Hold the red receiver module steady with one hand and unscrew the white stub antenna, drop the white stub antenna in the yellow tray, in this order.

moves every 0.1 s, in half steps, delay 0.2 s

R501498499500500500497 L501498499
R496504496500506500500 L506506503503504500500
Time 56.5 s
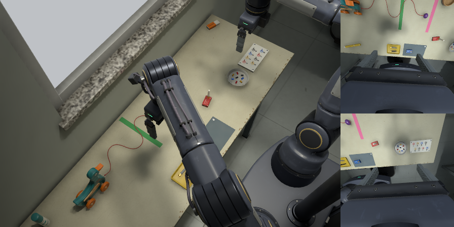C561 R558710438500600500558500581110e621653391 L490710362500600500559500581110e520653289

R489510491500512500491 L511520512507508502494
R479520484500522500500 L519536520514516503500
R469530479500532500489 L527550532520522506489
R465534478500538500500 L532554536522526506500
R467536479501540501494 L532556539522528506496
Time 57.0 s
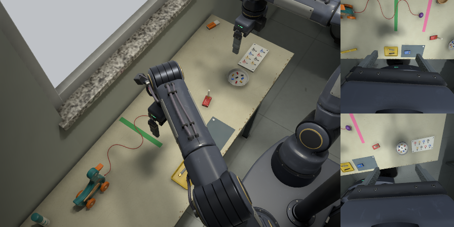C561 R555713436500600500568500574096e620653392 L493716365499600507565496576101e520652288

R469534479501540501500 L529554536522528506500
R469536479500540500494 L530554535522528506496
R469536479500540500500 L532550536522528506500
R471536481500540500494 L529548536524528505496
R472534482500540500500 L527548535524528505500
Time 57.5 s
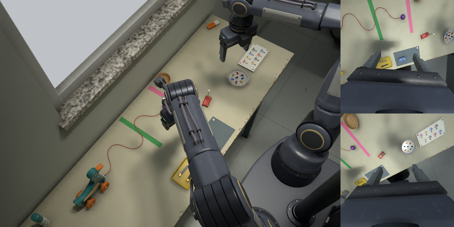C561 R546723431500600500589500545083e615653395 L501730375497596526582487556091e520652287

R474534481500540500494 L527546532524528505496
R476534484501540501500 L527542532522528506500
R476534484501540501494 L527540532522526506495
R478534485499540501500 L526542533522528506500
R479534487499540501495 L523538530522528506496
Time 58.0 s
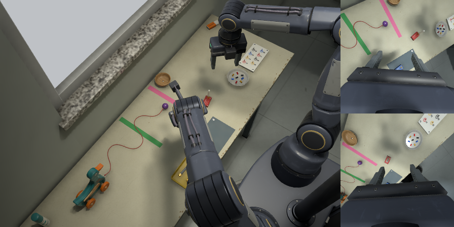C561 R539732427500600500599499511066e610654397 L507743385501589545594483530078e517654289

R479534487500540500500 L525538529524528505500
R482534487500540500494 L523536527524528505496
R483534488501540501500 L522532526522526506500
R483534488501538501494 L522530526522526506496
R486534488500540500500 L522530526522528506500
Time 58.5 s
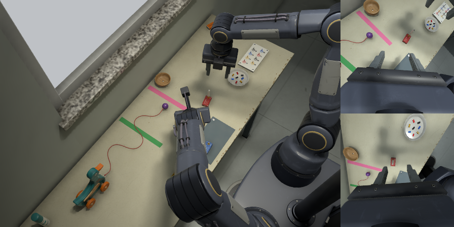C561 R533741424500600500597500475054e603655400 L513753393510579561599485503070e508659294

R488534490500540500494 L519530526524528505496
R488532490500540500500 L519524523524528505500
R489532491500540500495 L518524522521528505496
R490532493500538500500 L516522520521526505500
R493528496501534501500 L515518519521522505497
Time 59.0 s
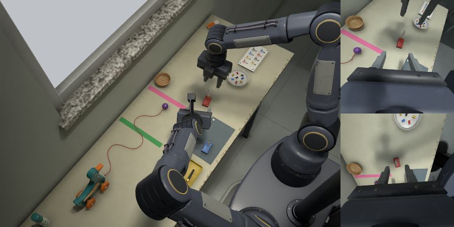C561 R530751421500600500581500442038e597657401 L518761400523566572597493476058e491672298

R496520496501526501500 L512516516515518505500
R499514496500518500500 L511516514508510503500
R500508497500510500500 L508512509503504500500
hold
hold
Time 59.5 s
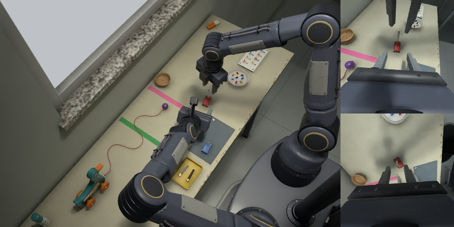C561 R528757420500600500565500424037e593658401 L521766405532558575592500461055e479688300

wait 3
R503498497 L501498499
hold
hold
L501498499
hold
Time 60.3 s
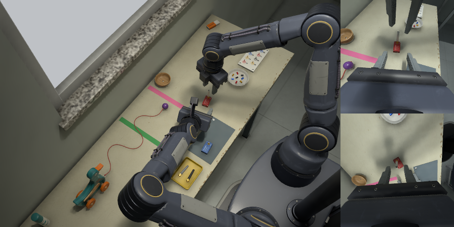C561 R528757420500600500565500424037e593658401 L521766405532558575592500461055e479689300

R501498499500504500500 L503500500
R501498499500514500500 L504504507
R501498499500524500500 L507512516500500500495
R500498500500530500500 L511520526
R500498500500530500500 L515524533500502500488
R500498497500530500500 L515524533
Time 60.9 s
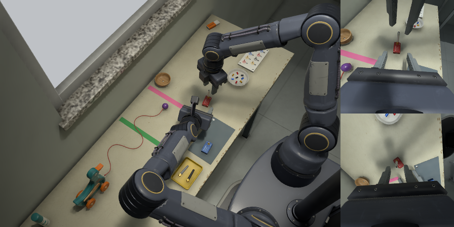C561 R528757420500600500555500417037e592657401 L522768407532558575592500461055e479689303

R500502497500530500496 L513522529501500501497
R500508497500526500500 L511514520
R501518499501524501491 L508508512500500500460
R500528500501528501500
R499536499500534500496e479510509 L503500500
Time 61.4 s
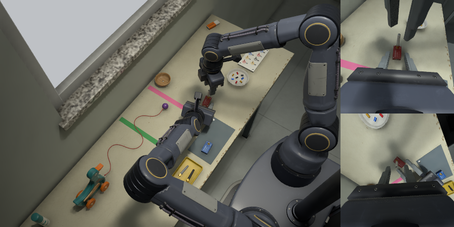C561 R528758420500600500532500405031e591657400 L525773415533557575592500460034e480693312

R499538499500536500500 L501500499
R501532499500532500500
R501524499500524500500
R500514497500514500500
R500506497501506501500
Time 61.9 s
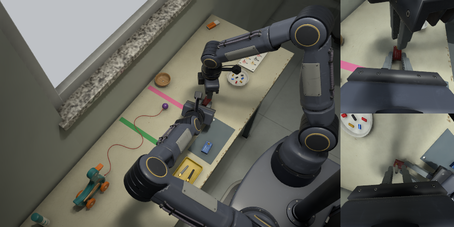C561 R528768420500600500503500400024e585659401 L525773415533557575592500460024e480694313

hold
hold
R500500500500500500495
R501504501
R501508501500500500492 L501502499
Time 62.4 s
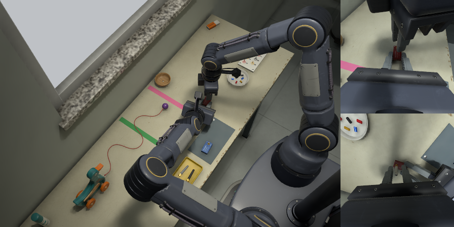C561 R528768420500600500500500400024e585659401 L525773415533557575592500460024e480694313

R500512500
R500512500 L501504499
R501508499
R501504499
hold
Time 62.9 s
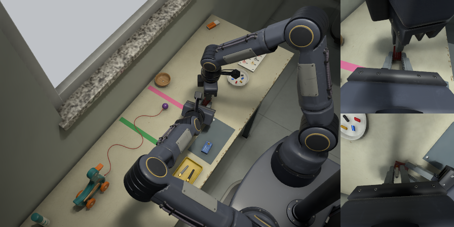C561 R527771421500600500500500400016e583660401 L525773415533557575592500460024e480694313

hold
R501498499500500500484
hold
hold
hold
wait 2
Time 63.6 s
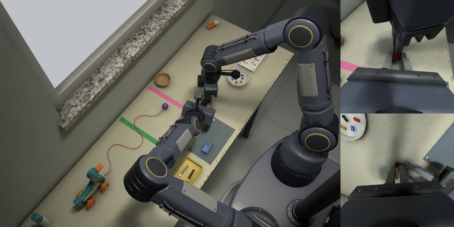C561 R528772421500600500500500400009e583661402 L525773415533557575592500460024e480694313

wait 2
R501498499500490500500
R501498499500476500500
R501498499500462500500
R501498499500448500500
R501498499500434500500
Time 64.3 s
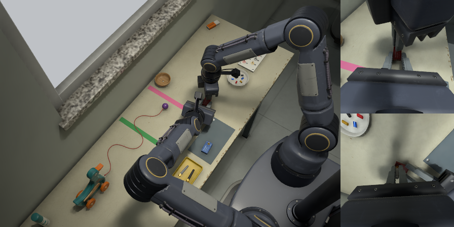C561 R528772421500600500511500401008e583661402 L525773415533557575592500460024e480694313

R501498499500420500500
R500498500500406500500e513512526
R500498500500396500500
R500500500500390500500
R500500500500388500500
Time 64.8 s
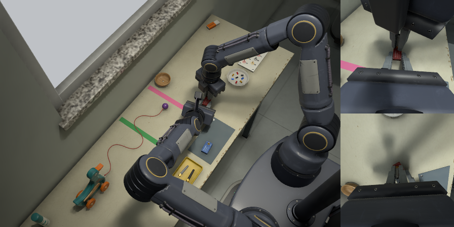C561 R528772421500600500572500430009e586662406 L525773415533557575592500460024e480694313

R500498500500386500500
R499498499500390500500
R499498499500388500500
R500500497500386500500e513516526
R500500497500388500500
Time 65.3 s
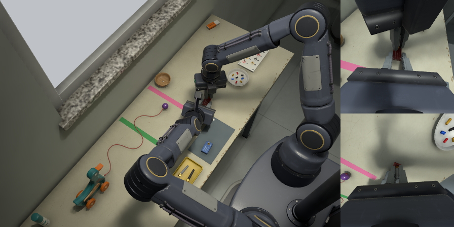C561 R528772421500600500598500522009e589665411 L525773416533557575592500460024e480694313

R500500497500388500500
R499500499499388501500
R499498499499388501500
R500498497500388500500e512518524
R500500497500388500500
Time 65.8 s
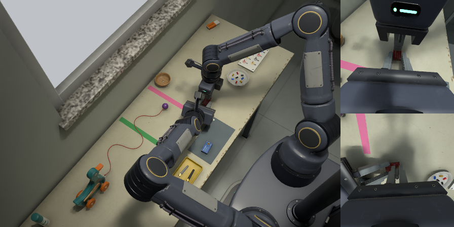C561 R528772421500600500535500594009e592668417 L525773415532557575592500460024e480694313

R502500496500388500500
R503500497500388500500
R503498497500388500500
R501498499500388500500e511526526
R500498497500386500500
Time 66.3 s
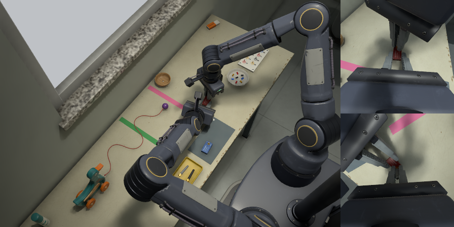C561 R528772421500600500440500580009e595673422 L525773415533557575592500460024e480694313

R501498499500386500500
R501498499500390500500
R501498499500388500500
R499498499500388500500e508528523
R499498499500388500500
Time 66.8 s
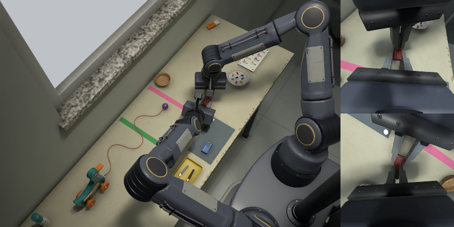C561 R528771421500600500400500492009e598678428 L525773415533557575592500460024e480694313

R499496499500386500500
R500496497500386500500
R500496497499390501500e509530521
R500498497499396501500
R499498499499432501500
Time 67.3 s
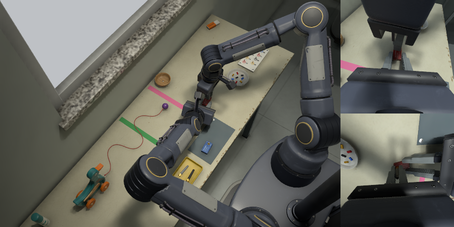C561 R528771421501600500452501412009e599684433 L525773415533557575592500460024e480694313

R500498497500472500500
hold
hold
R500498497500500500515
R500498497500500500509
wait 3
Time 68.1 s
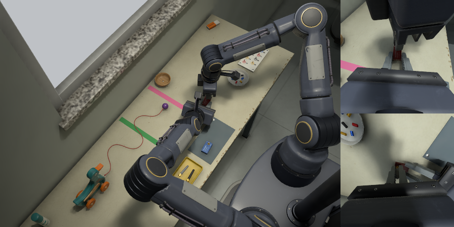C561 R528771421501600500491500400008e600688435 L525773415533557575592500460024e480694313

hold
R501498499500508500500
R501498499501548501500
R501496499501590501500
R501494499500612500500e495474483
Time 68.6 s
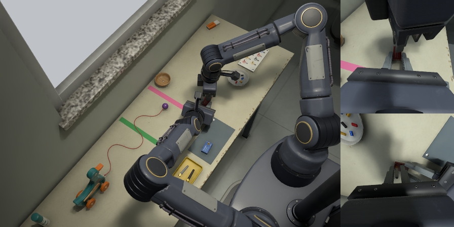C561 R528771421500600500489500401017e600688435 L525773415533557575592500460024e480694313

R500494500500614500500
R500496500500616500500
R501496499500616500500e493476481
R501496499500618500500
R501494499500616500500
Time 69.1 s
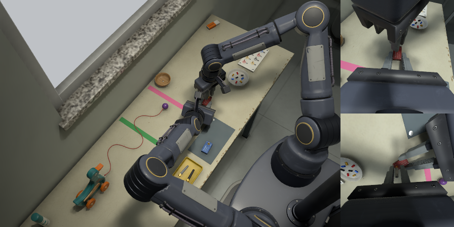C561 R528770421500600500409500458017e599680429 L525773415533557575592500460024e480694313

R501494499501618501500
R500494497500616500500e491480481
R500496497500618500500
R500496500500616500500
R501496499500618500500
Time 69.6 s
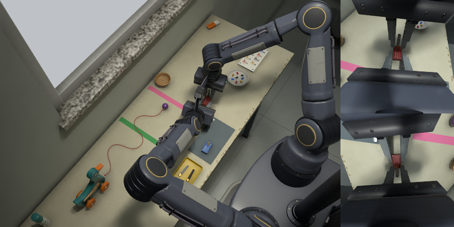C561 R528769421500600500413500549017e597675425 L525773415533557575592500460024e480694313

R501498499500618500500
R501498499500614500500e489486483
R501500499500618500500
R501498499500616500500
R500498497500616500500
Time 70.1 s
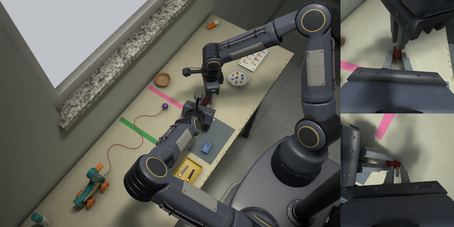C561 R528769421500600500499500600017e595669419 L525773415533557575592500460024e480694313

R501498499500614500500
R500500500500616500500e489490483
R501498499500618500500
R501498499500618500500
R500498497500614500500
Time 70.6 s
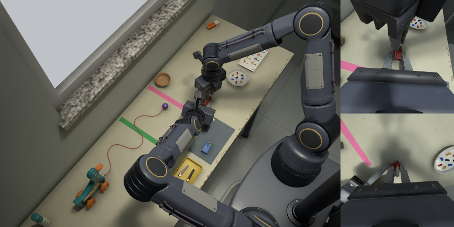C561 R528769421500600500585500552017e592665413 L525773415533557575592500460024e480694313

R500498497500608500500
R501498499500572500500
R501498499501530501500
hold
hold
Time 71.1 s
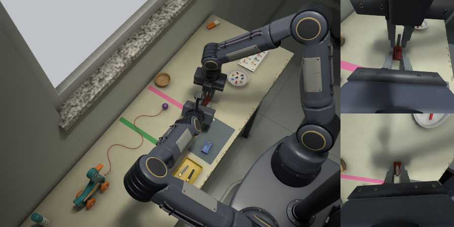C561 R528769421500600500593500463017e589663408 L525773415533557575592500460024e480694313

R500500500500528500500e497502503
R500502500500556500500
R501504499500568500500
R501504499500570500500
R501504499500558500500
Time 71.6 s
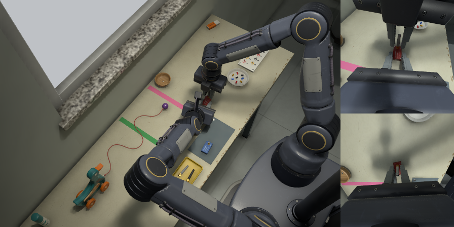C561 R527769421500600500583500444017e588662408 L525773415533557575592500460024e480694313

R501508499500544500500
R501508499500524500500
R501506499500510500500
hold
R501500499
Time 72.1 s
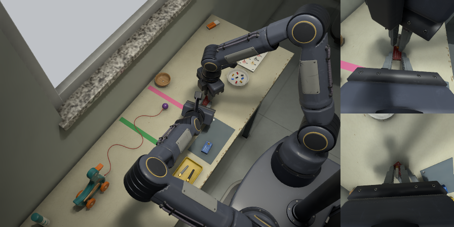C561 R528771421500600500550500414017e586662405 L525773415533557575592500460024e480694313

R501498499500500500483
hold
hold
hold
hold
hold
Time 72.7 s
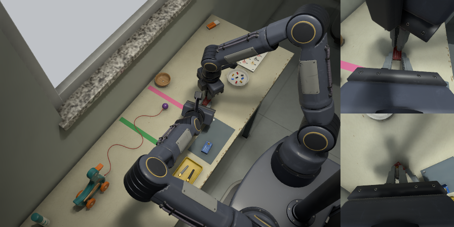C561 R528772421500600500549500413008e585662405 L525773415533557575592500460024e480694313

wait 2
R500500497500454500500
R500500497500410500500
R501500499500388500500e515514527
R501500499500390500500
R500500500500388500500
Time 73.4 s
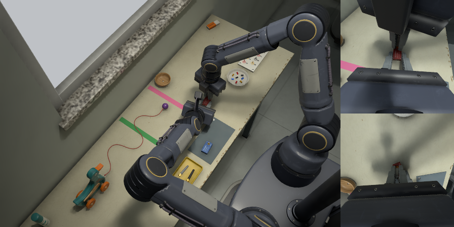C561 R528772421500600500580500440009e586663407 L525773415533557575592500460024e480694313

R500500500500384500500
R500498500500388500500
R500498500500388500500
R500498497500388500500e513516526
R500500497500388500500
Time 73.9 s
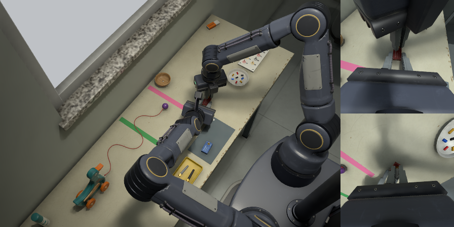C561 R528772421500600500593500536009e590666413 L525773415533557575592500460024e480694313

R500500497500388500500
R500500497500388500500
R500498497499388501500
R500498497499388501500
R500500497500386500500e511522526
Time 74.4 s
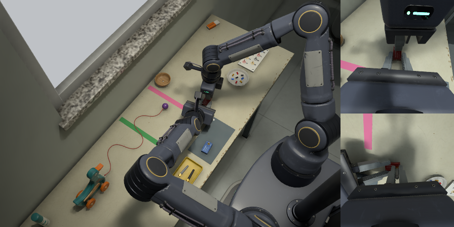C561 R528772421500600501520499598009e593669418 L525773415533557575592500460024e480694313

R500500497500386500500
R501498499500386500500
R501498499500388500500
R501498499500386500500e509526524
R501498499500388500500
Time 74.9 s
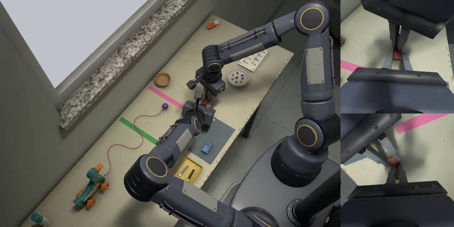C561 R528772421500600500427500569009e596674424 L525773415533557575592500460024e480694313

R501496499500388500500
R500496497500386500500
R500496497500386500500e508528523
R500496497500388500500
R500496500501386501500
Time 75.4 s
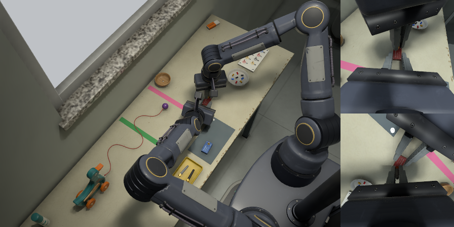C561 R528771421500600500403500475009e598680429 L525773415533557575592500460024e480694313

R500496500501386501500
R500496497500388500500e508530520
R500496497500392500500
R500496497499432501500
hold
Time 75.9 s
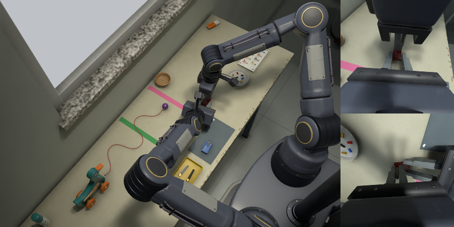C561 R528771421500600501468501405009e600686434 L525773416533557575592500460024e480694313

hold
hold
R500496497500500500514
R500496497500500500509
hold
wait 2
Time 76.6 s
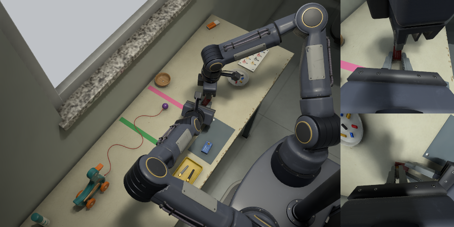C561 R528771421500600500489500401009e601689435 L525773415533557575592500460024e480694313

hold
R501500499500524500500
R501498499500566500500
R501496499500598500500e493478487
R500496500500608500500
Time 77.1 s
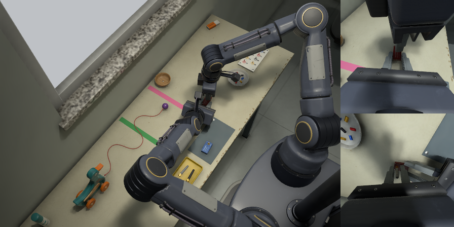C561 R528771421500600500477500403017e601688435 L525773415533557575592500460024e480694313

R500498500500612500500
R501496499500612500500
R500496497500612500500e492478480
R500496497500614500500
R501498499500612500500
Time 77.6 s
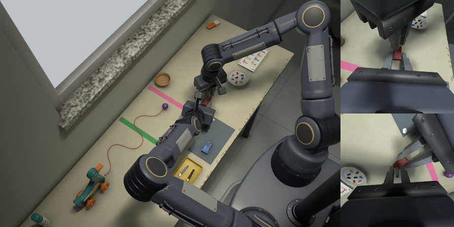C561 R528770421500600500406500465017e599681431 L525773415533557575592500460024e480694313

R501496499500610500500
R500498497500612500500e489480483
R499498499500614500500
R501500499500614500500
R501498499500612500500
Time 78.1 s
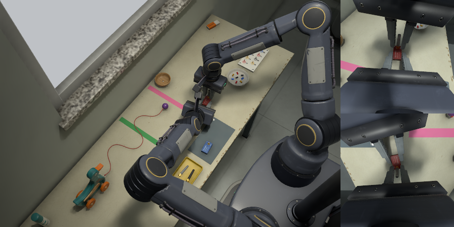C561 R527770421500600500420500560017e597675425 L525773415533557575592500460024e480694313

R501498499500610500500e489486483
R500498500500610500500
R501498499500612500500
R500498497500610500500
R501498499500612500500
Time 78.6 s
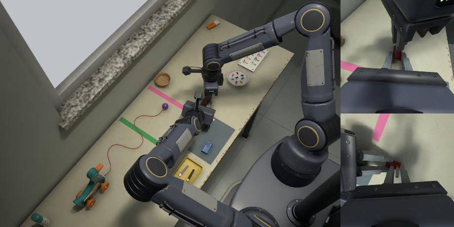C561 R528770421500600500507500600017e595670420 L525773415533557575592500460024e480694313

R501498499500612500500e488490484
R501498499500612500500
R501500499500610500500
R501498499500610500500
R500498497500614500500
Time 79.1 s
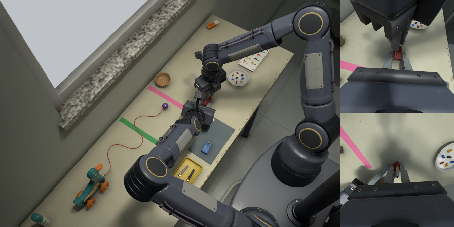C561 R528770421500600500588500548017e592666414 L525773416533557575592500460024e480694313

R500498500500612500500
R500498500500612500500e488492484
R501498499500610500500
R501500499500610500500
R500500497500614500500
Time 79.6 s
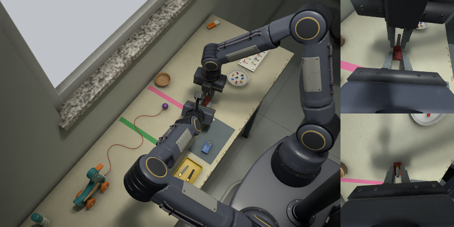C561 R527770421500600500587500452017e588663409 L525773415533557575592500460024e480694313

R501498499500614500500
R501498499501586501500e492496486
R501498499501546501500
hold
hold
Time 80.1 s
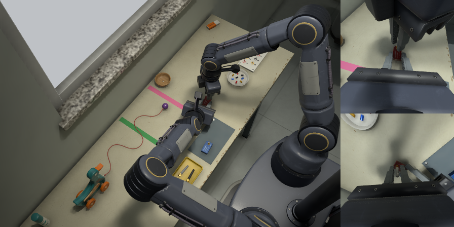C561 R528770421500600500517500402017e585661403 L525773415533557575592500460024e480694313

R501500499500498500483
hold
hold
hold
hold
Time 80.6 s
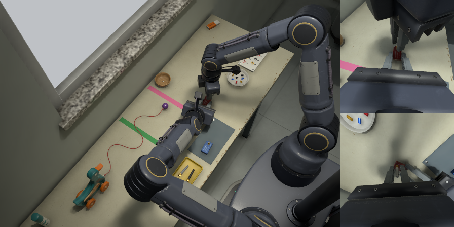C561 R528770421500600500516500401017e586661403 L525773415533557575592500460024e480694313

hold
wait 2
R500502497500484500500
R500506497500470500500
R501510499500462500500
R501512499500456500500
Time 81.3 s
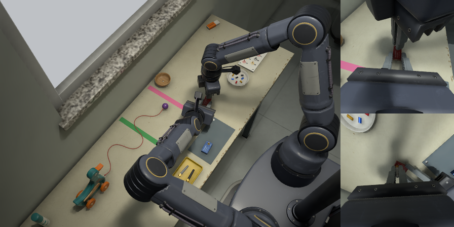C561 R528770421500600500519500402008e586661404 L525773415533557575592500460024e480694313

R501512499499430499500
R501512499500400497500
R501510499500386500500
R501508499500384500500e512516530
R503508500500384500500e513518531
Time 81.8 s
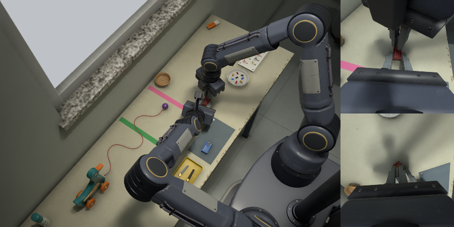C561 R527771421500600500568500427009e586663407 L525773415533557575592500460024e480694313

R501508501500382500500
R501508501500380500500
R500508503500388500500
R499508501500426500500
hold
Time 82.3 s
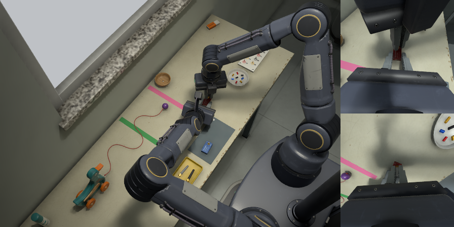C561 R528771420500600500598500521008e590666413 L525773415533557575592500460024e480694313

hold
hold
R499510499500484503500
R499514499500462503500
R499516499500430500500
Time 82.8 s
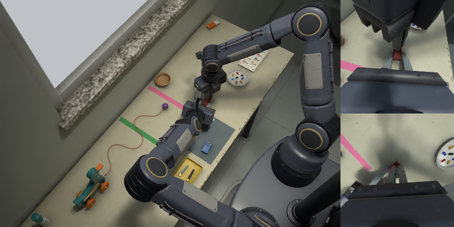C561 R528771421501600500586499550008e591667414 L525773415533557575592500460024e480694313

R499518499500402500500e503524530
R499518499500384500500
R499518499499380501500
R499518499499382501500
R499518499500382500500
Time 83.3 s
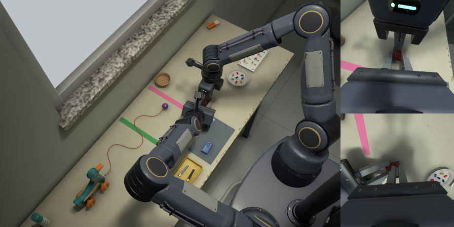C561 R528771421500600501538499593008e593669418 L525774415533557575592500460024e480694314

R497518497500384500500e505530531
R499518496500388500500e505532531
R499518496499430501500
R499518496499470501500
hold
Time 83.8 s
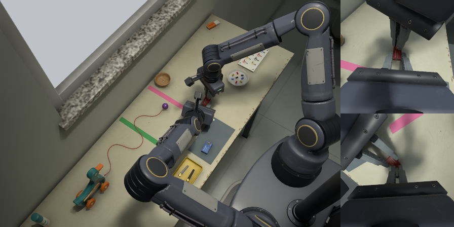C561 R528771421500600501434499576008e596675425 L525774415532557575592500460024e480694313

hold
R499516496499456499500
R499514496499414499500
R499514496499394501500
R500512494499394501500
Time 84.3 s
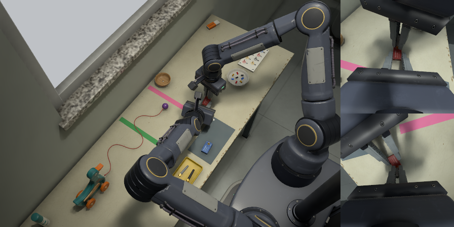C561 R528771421500600501424500565008e596675425 L525774415532557575592500460024e480694313

R500510494499394501500e508530526
R500508494499394499500e508532526
R502508496499392499500e506532524
R502506496499394499500e507530521
R503504494497394500500
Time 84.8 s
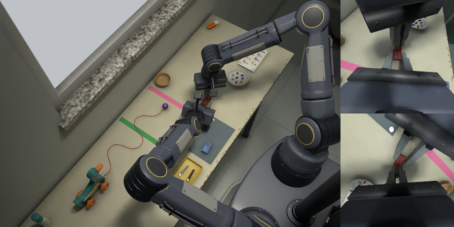C561 R527771421500600501403500477008e599681430 L525773415533557575592500460024e480694313

R503502494499394499500
R503502494500394500500
R503500497500400500500e505528520
R503500497499434499500
R501500499499474499500
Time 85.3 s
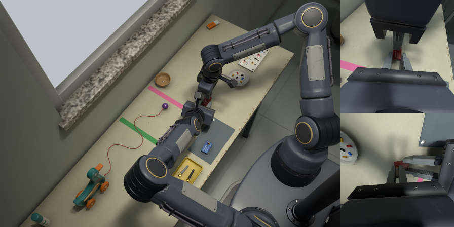C561 R527771421500600501461501408008e600687434 L525773415533557575592500460024e480694313

hold
hold
R501500499500500500515
R501500499500500500509
hold
hold
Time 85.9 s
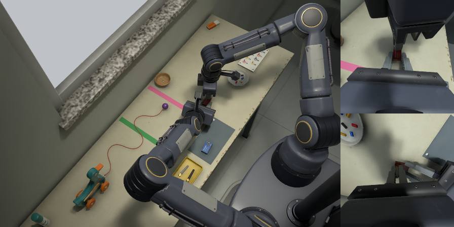C561 R527771421500600500490500401008e601690436 L526773415533557575592500460024e480694313

hold
hold
R500498497500508500500
R500496497500546500500
R501496499500588500500
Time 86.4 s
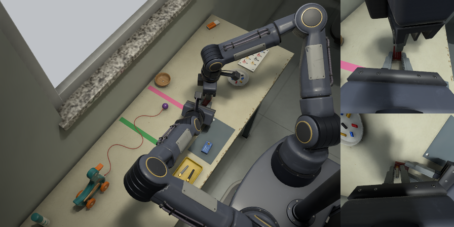C561 R528771421500600500488500401017e601689436 L526773415533557575592500460024e480694313

R501496499501610501500e495474483
R501494499501616501500
R500494497500612500500
R499494499500614500500
R500496500500614500500
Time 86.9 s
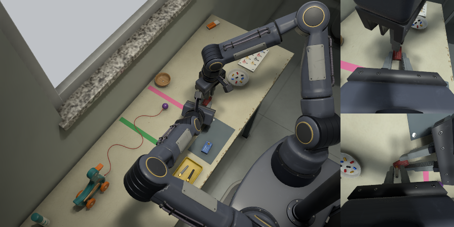C561 R528770421500600500420500440017e600684433 L526773415533557575592500460024e480694313

R501496499500614500500e493480481
R501496499500614500500
R501498499500614500500
R500498497500614500500
R500498497500614500500
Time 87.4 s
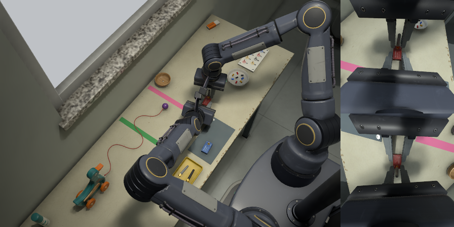C561 R528769421500600500407500538017e598677427 L526773415533557575592500460024e480694313

R501498499500616500500e489484483
R500498500500616500500
R501498499500614500500
R500498497500612500500
R501500499500614500500
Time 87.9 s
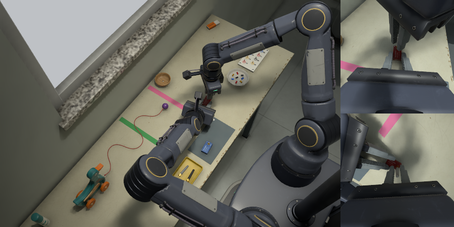C561 R528769421500600500485500599017e596672421 L526773415533557575592500460024e480694313

R500500500500616500500e489488483
R501498499500614500500
R501498499500614500500
R500498497500616500500
R500498497500614500500
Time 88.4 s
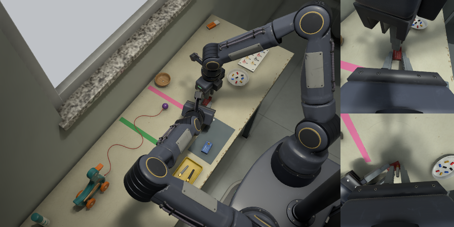C561 R528769421500600500583500556017e592666414 L526773415533557575592500460024e480694313

R501498499500614500500e491490484
R501498499500614500500
R501500499500614500500
R501498499501616501500
R501498499501614501500
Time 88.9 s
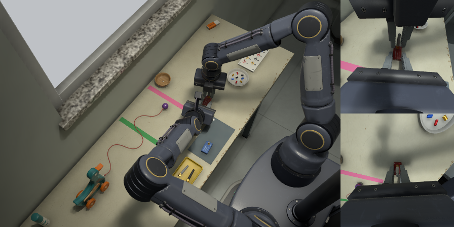C561 R528769421500600500595500467017e590664410 L526773415533557575592500460024e480694313

R501498499500608500500
R500500500500568500500
R500500500500526500500
hold
R501498499500500500483
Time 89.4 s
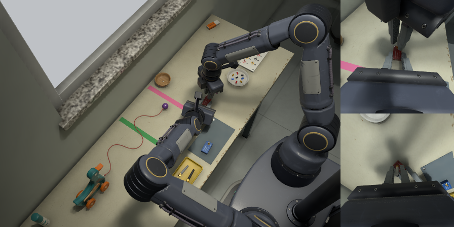C561 R527769421500600500541500409017e587661405 L526773415533557575592500460024e480694313

hold
hold
hold
hold
hold
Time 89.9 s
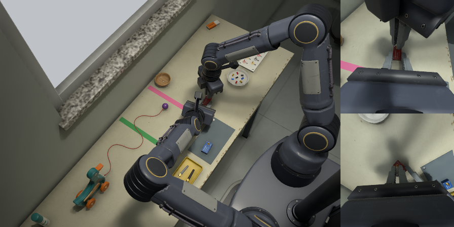C561 R528769421500600500541500409008e587661405 L526773415533557575592500460024e480694313

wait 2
R501500499500454500500e507508516
R501500499500408500500
R501500499500388500500
R501500499500386500500
R500500500500384500500
R500500500500384500500
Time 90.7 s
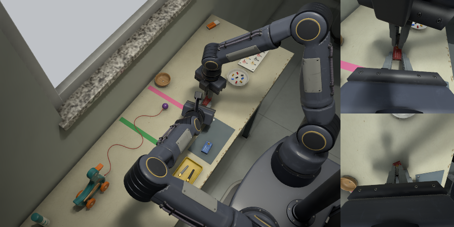C561 R528769421500600500580500440008e589663408 L525773415533557575592500460024e480694313

R500500500501388501500e512516527
R500500500501386501500
R500500500500384500500
R499500499500384500500
R499500499500386500500
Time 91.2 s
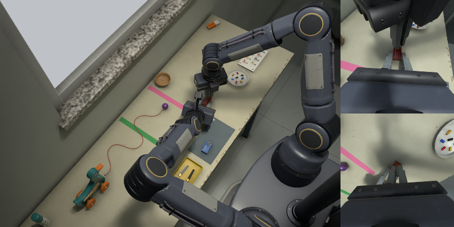C561 R528769421500600500593500538008e592666414 L525773415533557575592500460024e480694313

R499500499501386501500
R499500499500386500500e511520526
R499500499500384500500
R497500497499386501500
R497500497499386501500
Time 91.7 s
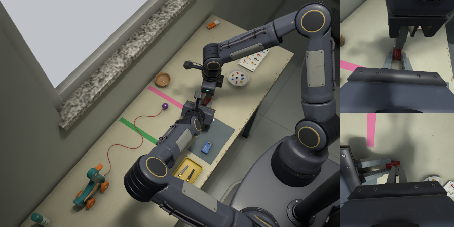C561 R528769421501600500515500599008e594669419 L525773415533557575592500460024e480694313

R499500496499386501500
R499500496500386500500e511526526
R499500496500386500500
R499500496499384501500
R499498496499382501500
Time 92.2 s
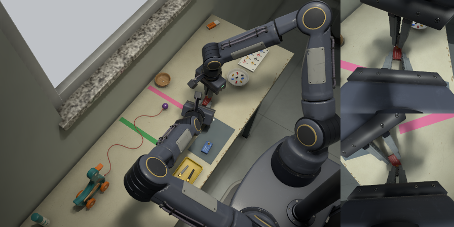C561 R528769421501600500423500564008e597674425 L525773415533557575592500460024e480694313

R500498494499386501500
R500498494500384500500e508530526
R500498494500384500500
R502496496499386499500
R502496496499384499500
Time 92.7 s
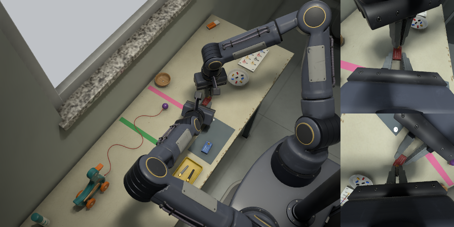C561 R528769421500600501406500467008e599681430 L525773415533557575592500460024e480694313

R500496497497384500500
R500496497499390501500e507534521
R500496497499434501500
R500496497500474500500
hold
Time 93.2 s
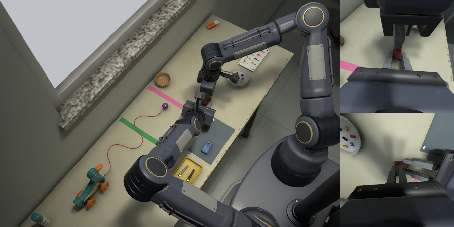C561 R528769421500600500478500402008e601688435 L526773415533557575592500460024e480694313

hold
R500496497500500500514
R500496497500500500509
hold
hold
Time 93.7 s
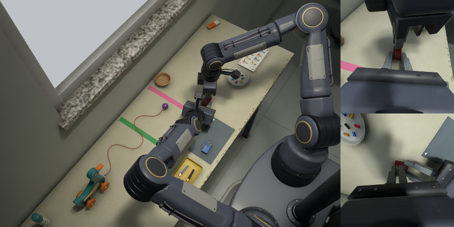C561 R528769421500600501490501401008e601689436 L526773415533557575592500460024e480694313

R501500499500508500500
R501498499500546500500
R501496499500588500500
R501496499500612500500
R501496499501616501500e496474482
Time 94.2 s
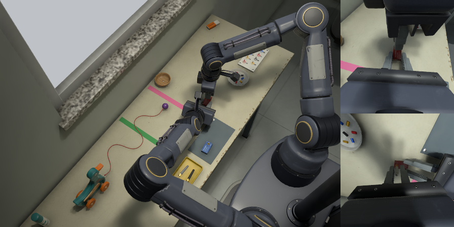C561 R527769421500600500469500405017e601688435 L526773415533557575592500460024e480694313

R501496499501618501500
R501496499500616500500
R501496499500616500500
R500498500500616500500
R500500497500618500500e491480481
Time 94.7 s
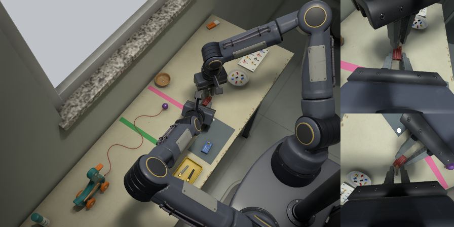C561 R528768421500600500402500478017e600680430 L526773415533557575592500460024e480694313

R501498499500618500500
R501498499500618500500
R501498499500616500500
R500498497500614500500e489484483
R500498497500618500500
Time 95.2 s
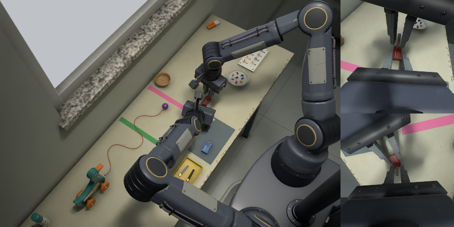C561 R528768421500600500432500573017e598674424 L526773415533557575592500460024e480694313

R500498500500618500500
R501498499500616500500
R501498499500616500500
R501498499500616500500e488488484
R501500499500616500500
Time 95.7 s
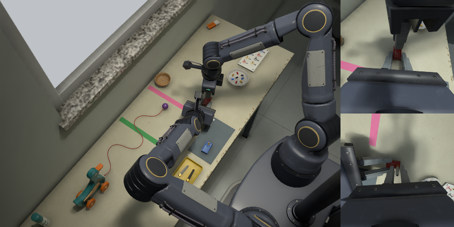C561 R528768421500600500529500596017e595669418 L526773415533557575592500460024e480694313

R501500499500616500500
R500498497500614500500
R499498499500616500500
R501498499500616500500e489492483
R501498499500616500500
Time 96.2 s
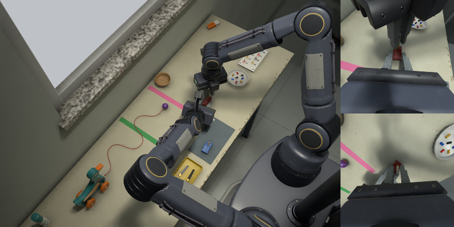C561 R527768421500600500597500523017e592665413 L526773415533557575592500460024e480694313

R501498499500614500500
R499498499500606500500
R501498499500570500500
R501500499500528500500
hold
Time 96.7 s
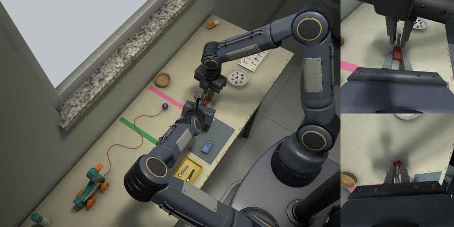C561 R527768421500600500573500432017e589662407 L526773415533557575592500460024e480694313

R501500499501500501483
R501498499
hold
hold
hold
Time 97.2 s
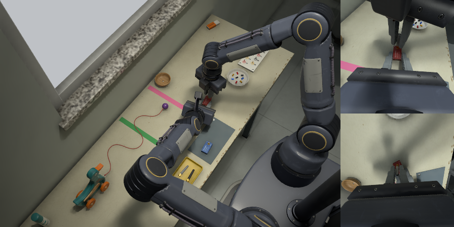C561 R528768421500600500569500428008e589662407 L526773415533557575592500460024e480694313

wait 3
R500498500500454500500
R500498500501406499500e508512523
R500498500501386499500
R501498499500382500500
R501498499500384500500
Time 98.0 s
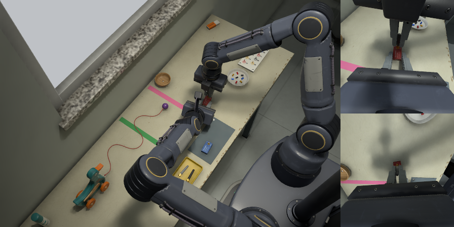C561 R528768421500600500596500472007e590663410 L525773416533557575592500460024e480694313

R500498497500384500500
R499498499500384500500
R499498499500382500500e513518526
R499498499499382501500
R500498497499386501500
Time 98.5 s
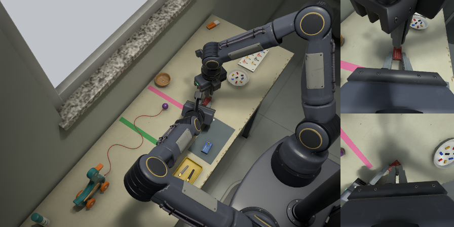C561 R528768421501600500579499561007e592666414 L525773416533557575592500460024e480694313

R500498497500384503500
R500498497501382501500
R500498497500384500500e511520526
R500498497500384500500
R500498497499386501500
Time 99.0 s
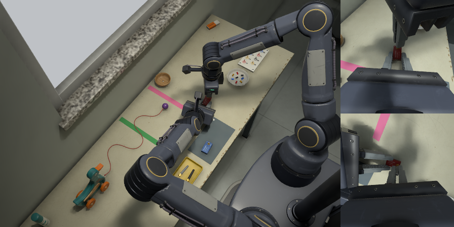C561 R528768421500600501487499599007e595670419 L525773416533557575592500460024e480694313

R500498497499386501500
R500498497499382501500
R500498497500382500500e509528527
R500498497500382500500
R500496497500386500500
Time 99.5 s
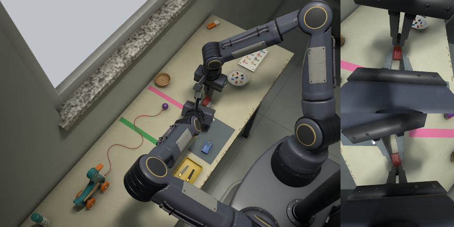C561 R528768421500600500408500539007e598675425 L525773415533557575592500460024e480694313

R500496497499382501500
R500496497499384501500e508530523
R500496497500386500500
R500496497500386500500
R500494497500384500500e507532521
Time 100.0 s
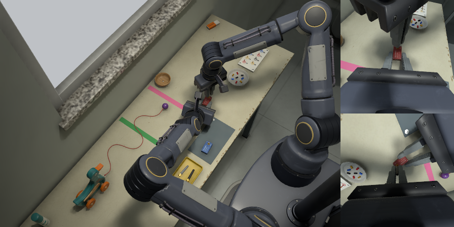C561 R528768421500600500419500441007e600681431 L525773415533557575592500460024e480694313

R500494497499392501500
R500494497499430501500
hold
hold
hold
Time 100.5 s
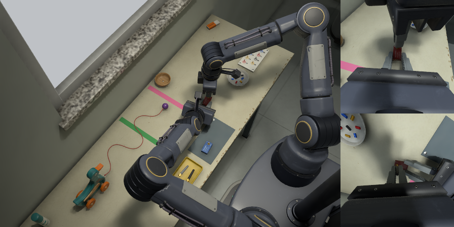C561 R528768421500600501489501401007e602688435 L525773416533557575592500460024e480694313

R500494497499500501515
R500494497499500501509
hold
hold
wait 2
R501500499500524500500
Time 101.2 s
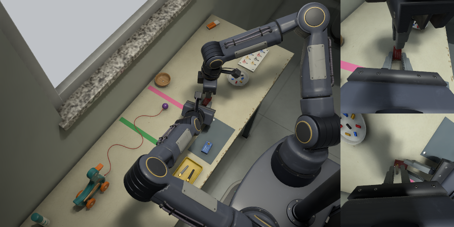C561 R527767421500600500490500401016e602688435 L525773415533557575592500460024e480694313

R501500499500570500500
R501500499500604500500
R501500499500616500500e492476483
R501498499500616500500
R501498499500618500500
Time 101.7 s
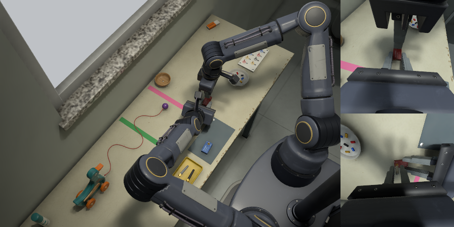C561 R528767421500600500450500413016e601685433 L525773415533557575592500460024e480694313

R501498499500618500500
R500498497500618500500e491478481
R501498499500616500500
R500498500500616500500
R501498499500618500500
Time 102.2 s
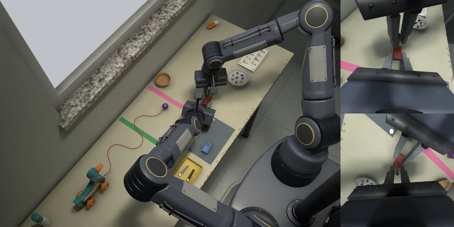C561 R528767421500600500400500499016e600678428 L525773415533557575592500460024e480694313

R500498497500618500500
R500500497500616500500e489484483
R500500500500618500500
R501498499500616500500
R501498499500618500500
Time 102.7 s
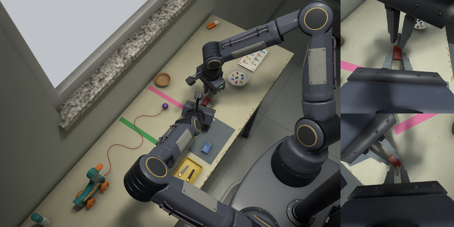C561 R527767421500600500450500586016e597672422 L525773415533557575592500460024e480694313

R501498499500616500500
R500498500500614500500e491488484
R500498497500616500500
R500500497500618500500
R501500499500618500500
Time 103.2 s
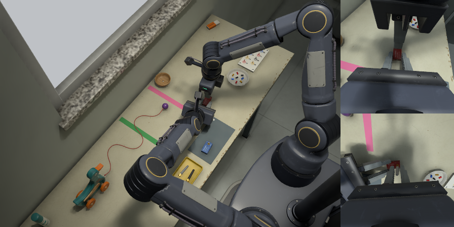C561 R528767421500600500548500587016e594667416 L525773415533557575592500460024e480694313

R501498499500616500500
R501498499500616500500e491490484
R501498499500618500500
R501500499500592500500
R500498497501548501500
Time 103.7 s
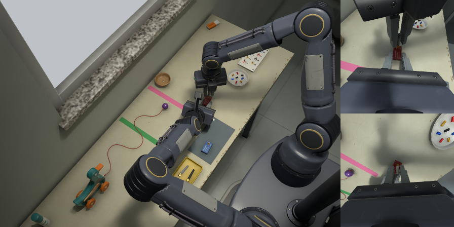C561 R527767421500600500600500502016e591664411 L525773415533557575592500460024e480694313

R501498499501514501500
hold
R501500499500500500484
hold
hold
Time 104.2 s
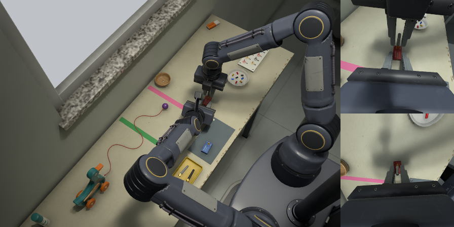C561 R528767421500600500592500460016e590663409 L525773415533557575592500460024e480694313

hold
hold
hold
R500498500500474500500
R500498500500430500500
R500498500500398500500
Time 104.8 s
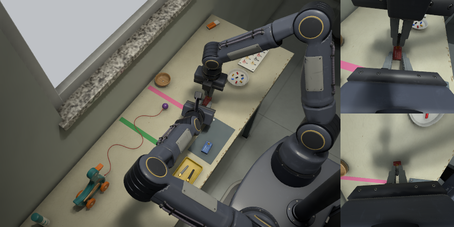C561 R528768421500600500592500461007e590663409 L525773415533557575592500460024e480694313

R500498500500386500500e512516524
R499498499500382500500
R499498499501384501500
R499498499500382503500
R500498497499382501500
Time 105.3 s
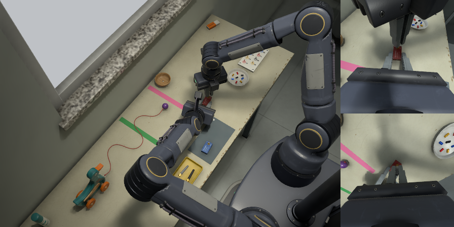C561 R528768421501600500591499541007e592666414 L525773416533557575592500460024e480694313

R500498497500382500500e512518524
R500498497501382501500
R500498497499384501500
R500498497499384501500
R500498497499384501500
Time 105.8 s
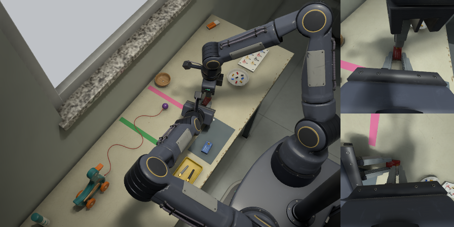C561 R528768421501600501510499600007e595669419 L525773416533557575592500460024e480694313

R500496497499382501500e512524527
R500496497500384500500
R500494497500386500500
R500492497500386500500
R500492497499384501500e512526524
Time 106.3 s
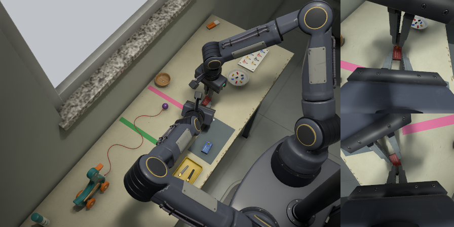C561 R528767421500600501418500558007e598674425 L525773415533557575592500460024e480694313

R500492497499384501500e511530526
R501494499500384500500e509530524
R501498499500410500500
R501498499500454500500
hold
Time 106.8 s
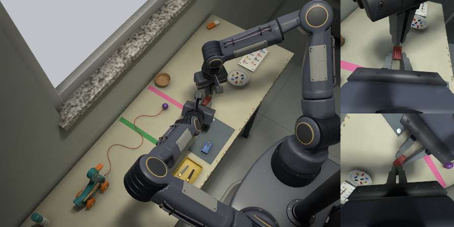C561 R528766421500600500409500459007e601681430 L525774415533557575592500460024e480694313

hold
hold
R501492499
R501484499 L501502499500500500522
R501478499
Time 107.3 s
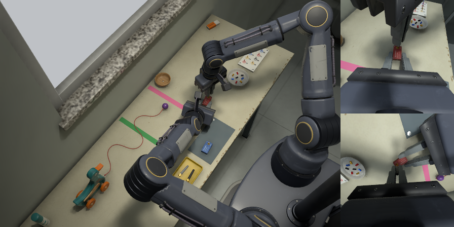C561 R528766421500600500419500441007e601682431 L525774415533557575592500460024e480694313

R500478497 L501500499
R499480499
R499480499 L501496499
R501478499
R503478497 L499496496
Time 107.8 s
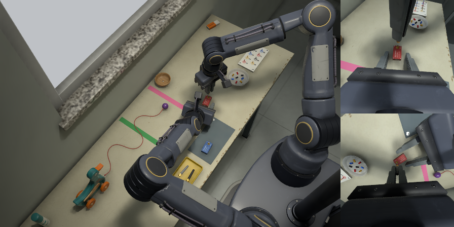C561 R527761421500600500419500441007e602680430 L525774415533557575592500460046e480694313

R501480499 L492486480
R500480497 L481472460
R499478490497504500500 L465458437
R499478484493508498500 L453452418
R495478474486518500500 L444450409
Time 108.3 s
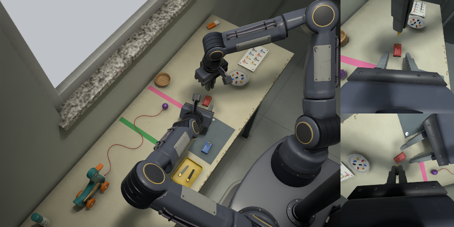C561 R528756421500600500419500441007e603678428 L523770410533557575592500460046e479692309

R491480462480524499500 L443454408
R490484449477528499500 L442456409
R489486442477528499500 L440458411
R486488433479528501500 L437460411
R482492426477528502500 L435460408
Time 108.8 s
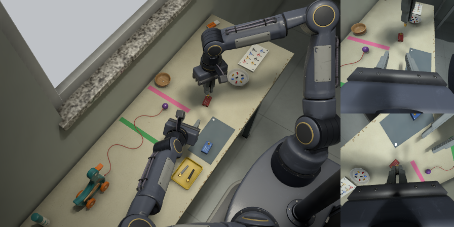C561 R526751412499599485409493458007e603677428 L509758387533557575592500460046e475692276

R481494419476528501500 L435460408
R480496417477528499500e486508505 L436462412
R480498415479528501500 L436464412
R478500410476528501500 L433464409
R478502410476528501500 L433464409
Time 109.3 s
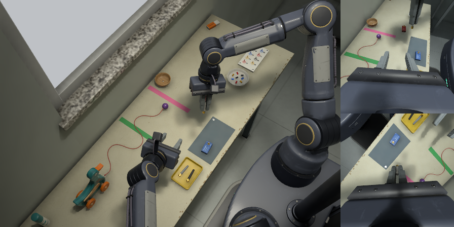C561 R521750392493594467402487484007e600677427 L492748364533558575592500460046e480697246

R478506413476528501500 L432464410
R480508415479528501500 L432466413
R480510417479528501500 L434466413
R479512420477528502500 L433466412
R479514426477530502500 L433466412
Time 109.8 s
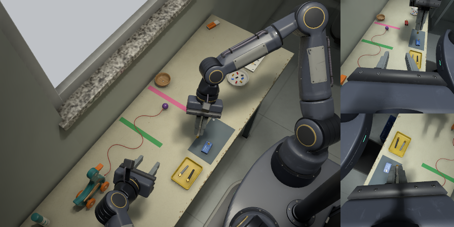C561 R515751369482586452402487512007e595678427 L475740340533557575592500460046e491701228

R481514433477530502500 L436470418
R485516440477528502500 L444474429
R487520449476528501500 L458480447
R488522459477528499500 L473486465
R491522470479526501500 L488492484
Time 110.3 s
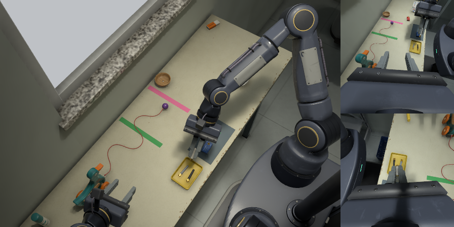C561 R509756349467573441410493542007e586679425 L458732318533557575592500460046e497703222

R495518483483522502500
R499514490487518501500
R500510497492512500500
hold
hold
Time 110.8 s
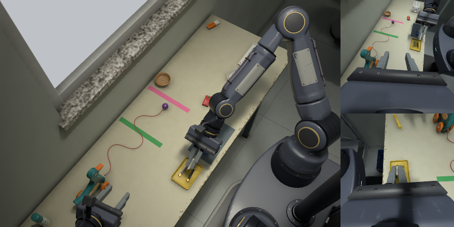C561 R508761345456565438418499558007e583681426 L456731316533557575592500460046e497703222

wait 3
L504498502
hold
L504498502
hold
hold
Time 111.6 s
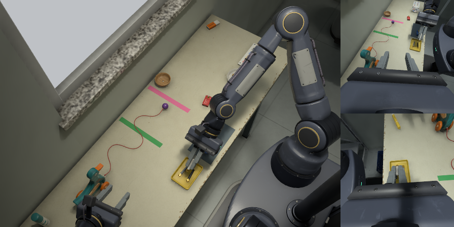C561 R507761345455565438419500559007e582681426 L456731316533557575592500460046e497703222

R499504496
R493512493
R489520488
R486526485
R489528486
R492528488
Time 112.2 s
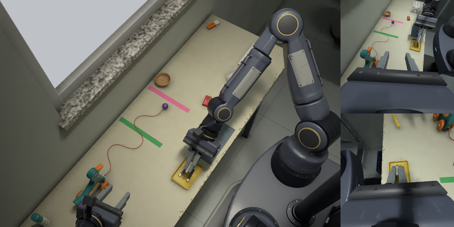C561 R505764343455565438419500559007e579683425 L456731316533557575592500460046e497703222

R497520494
R500514497
hold
hold
hold
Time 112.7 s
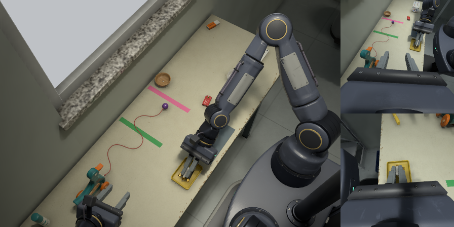C561 R504770341455565438419500559007e572685424 L456731316533557575592500460046e497703222

R503498500500500500514
R501498501500500500512
hold
hold
R504492502
R507478504
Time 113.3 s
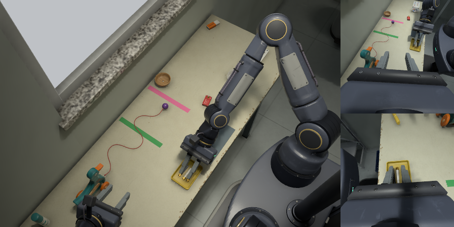C561 R503770341455565438419500559021e572685424 L456731316533557575592500460046e497703222

R511456512499500501507
R518432522
R525418529500500500516
R527416532
R525428529500500500505
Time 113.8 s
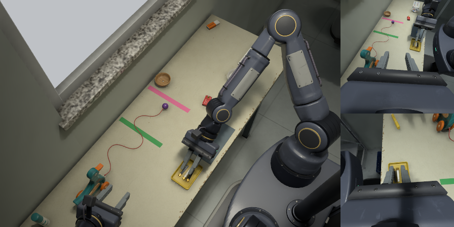C561 R505762343455564438419500559025e580682425 L456731316533557575592500460046e497703222

R519446523
R514468515
R507486507
hold
hold
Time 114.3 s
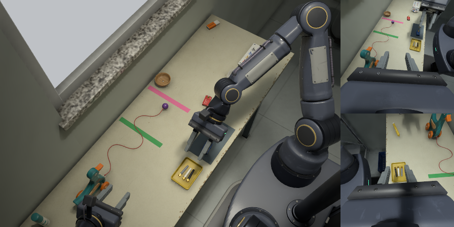C561 R510746350455565439419500559040e596676426 L456731316533557575592500460046e497703222

hold
hold
hold
hold
hold
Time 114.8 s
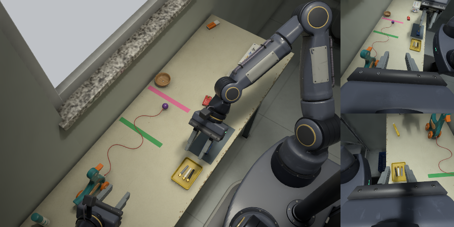C561 R510745350455565438419500559040e597677426 L456731316533557575592500460046e497703222

hold
hold
hold
hold
hold
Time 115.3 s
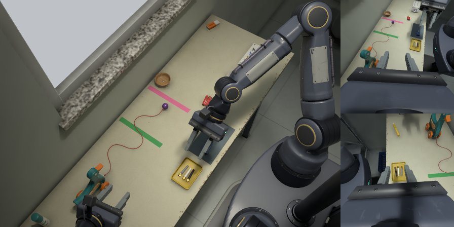C561 R510745350455565438419500559040e597677426 L456731316533557575592500460046e497703222

done
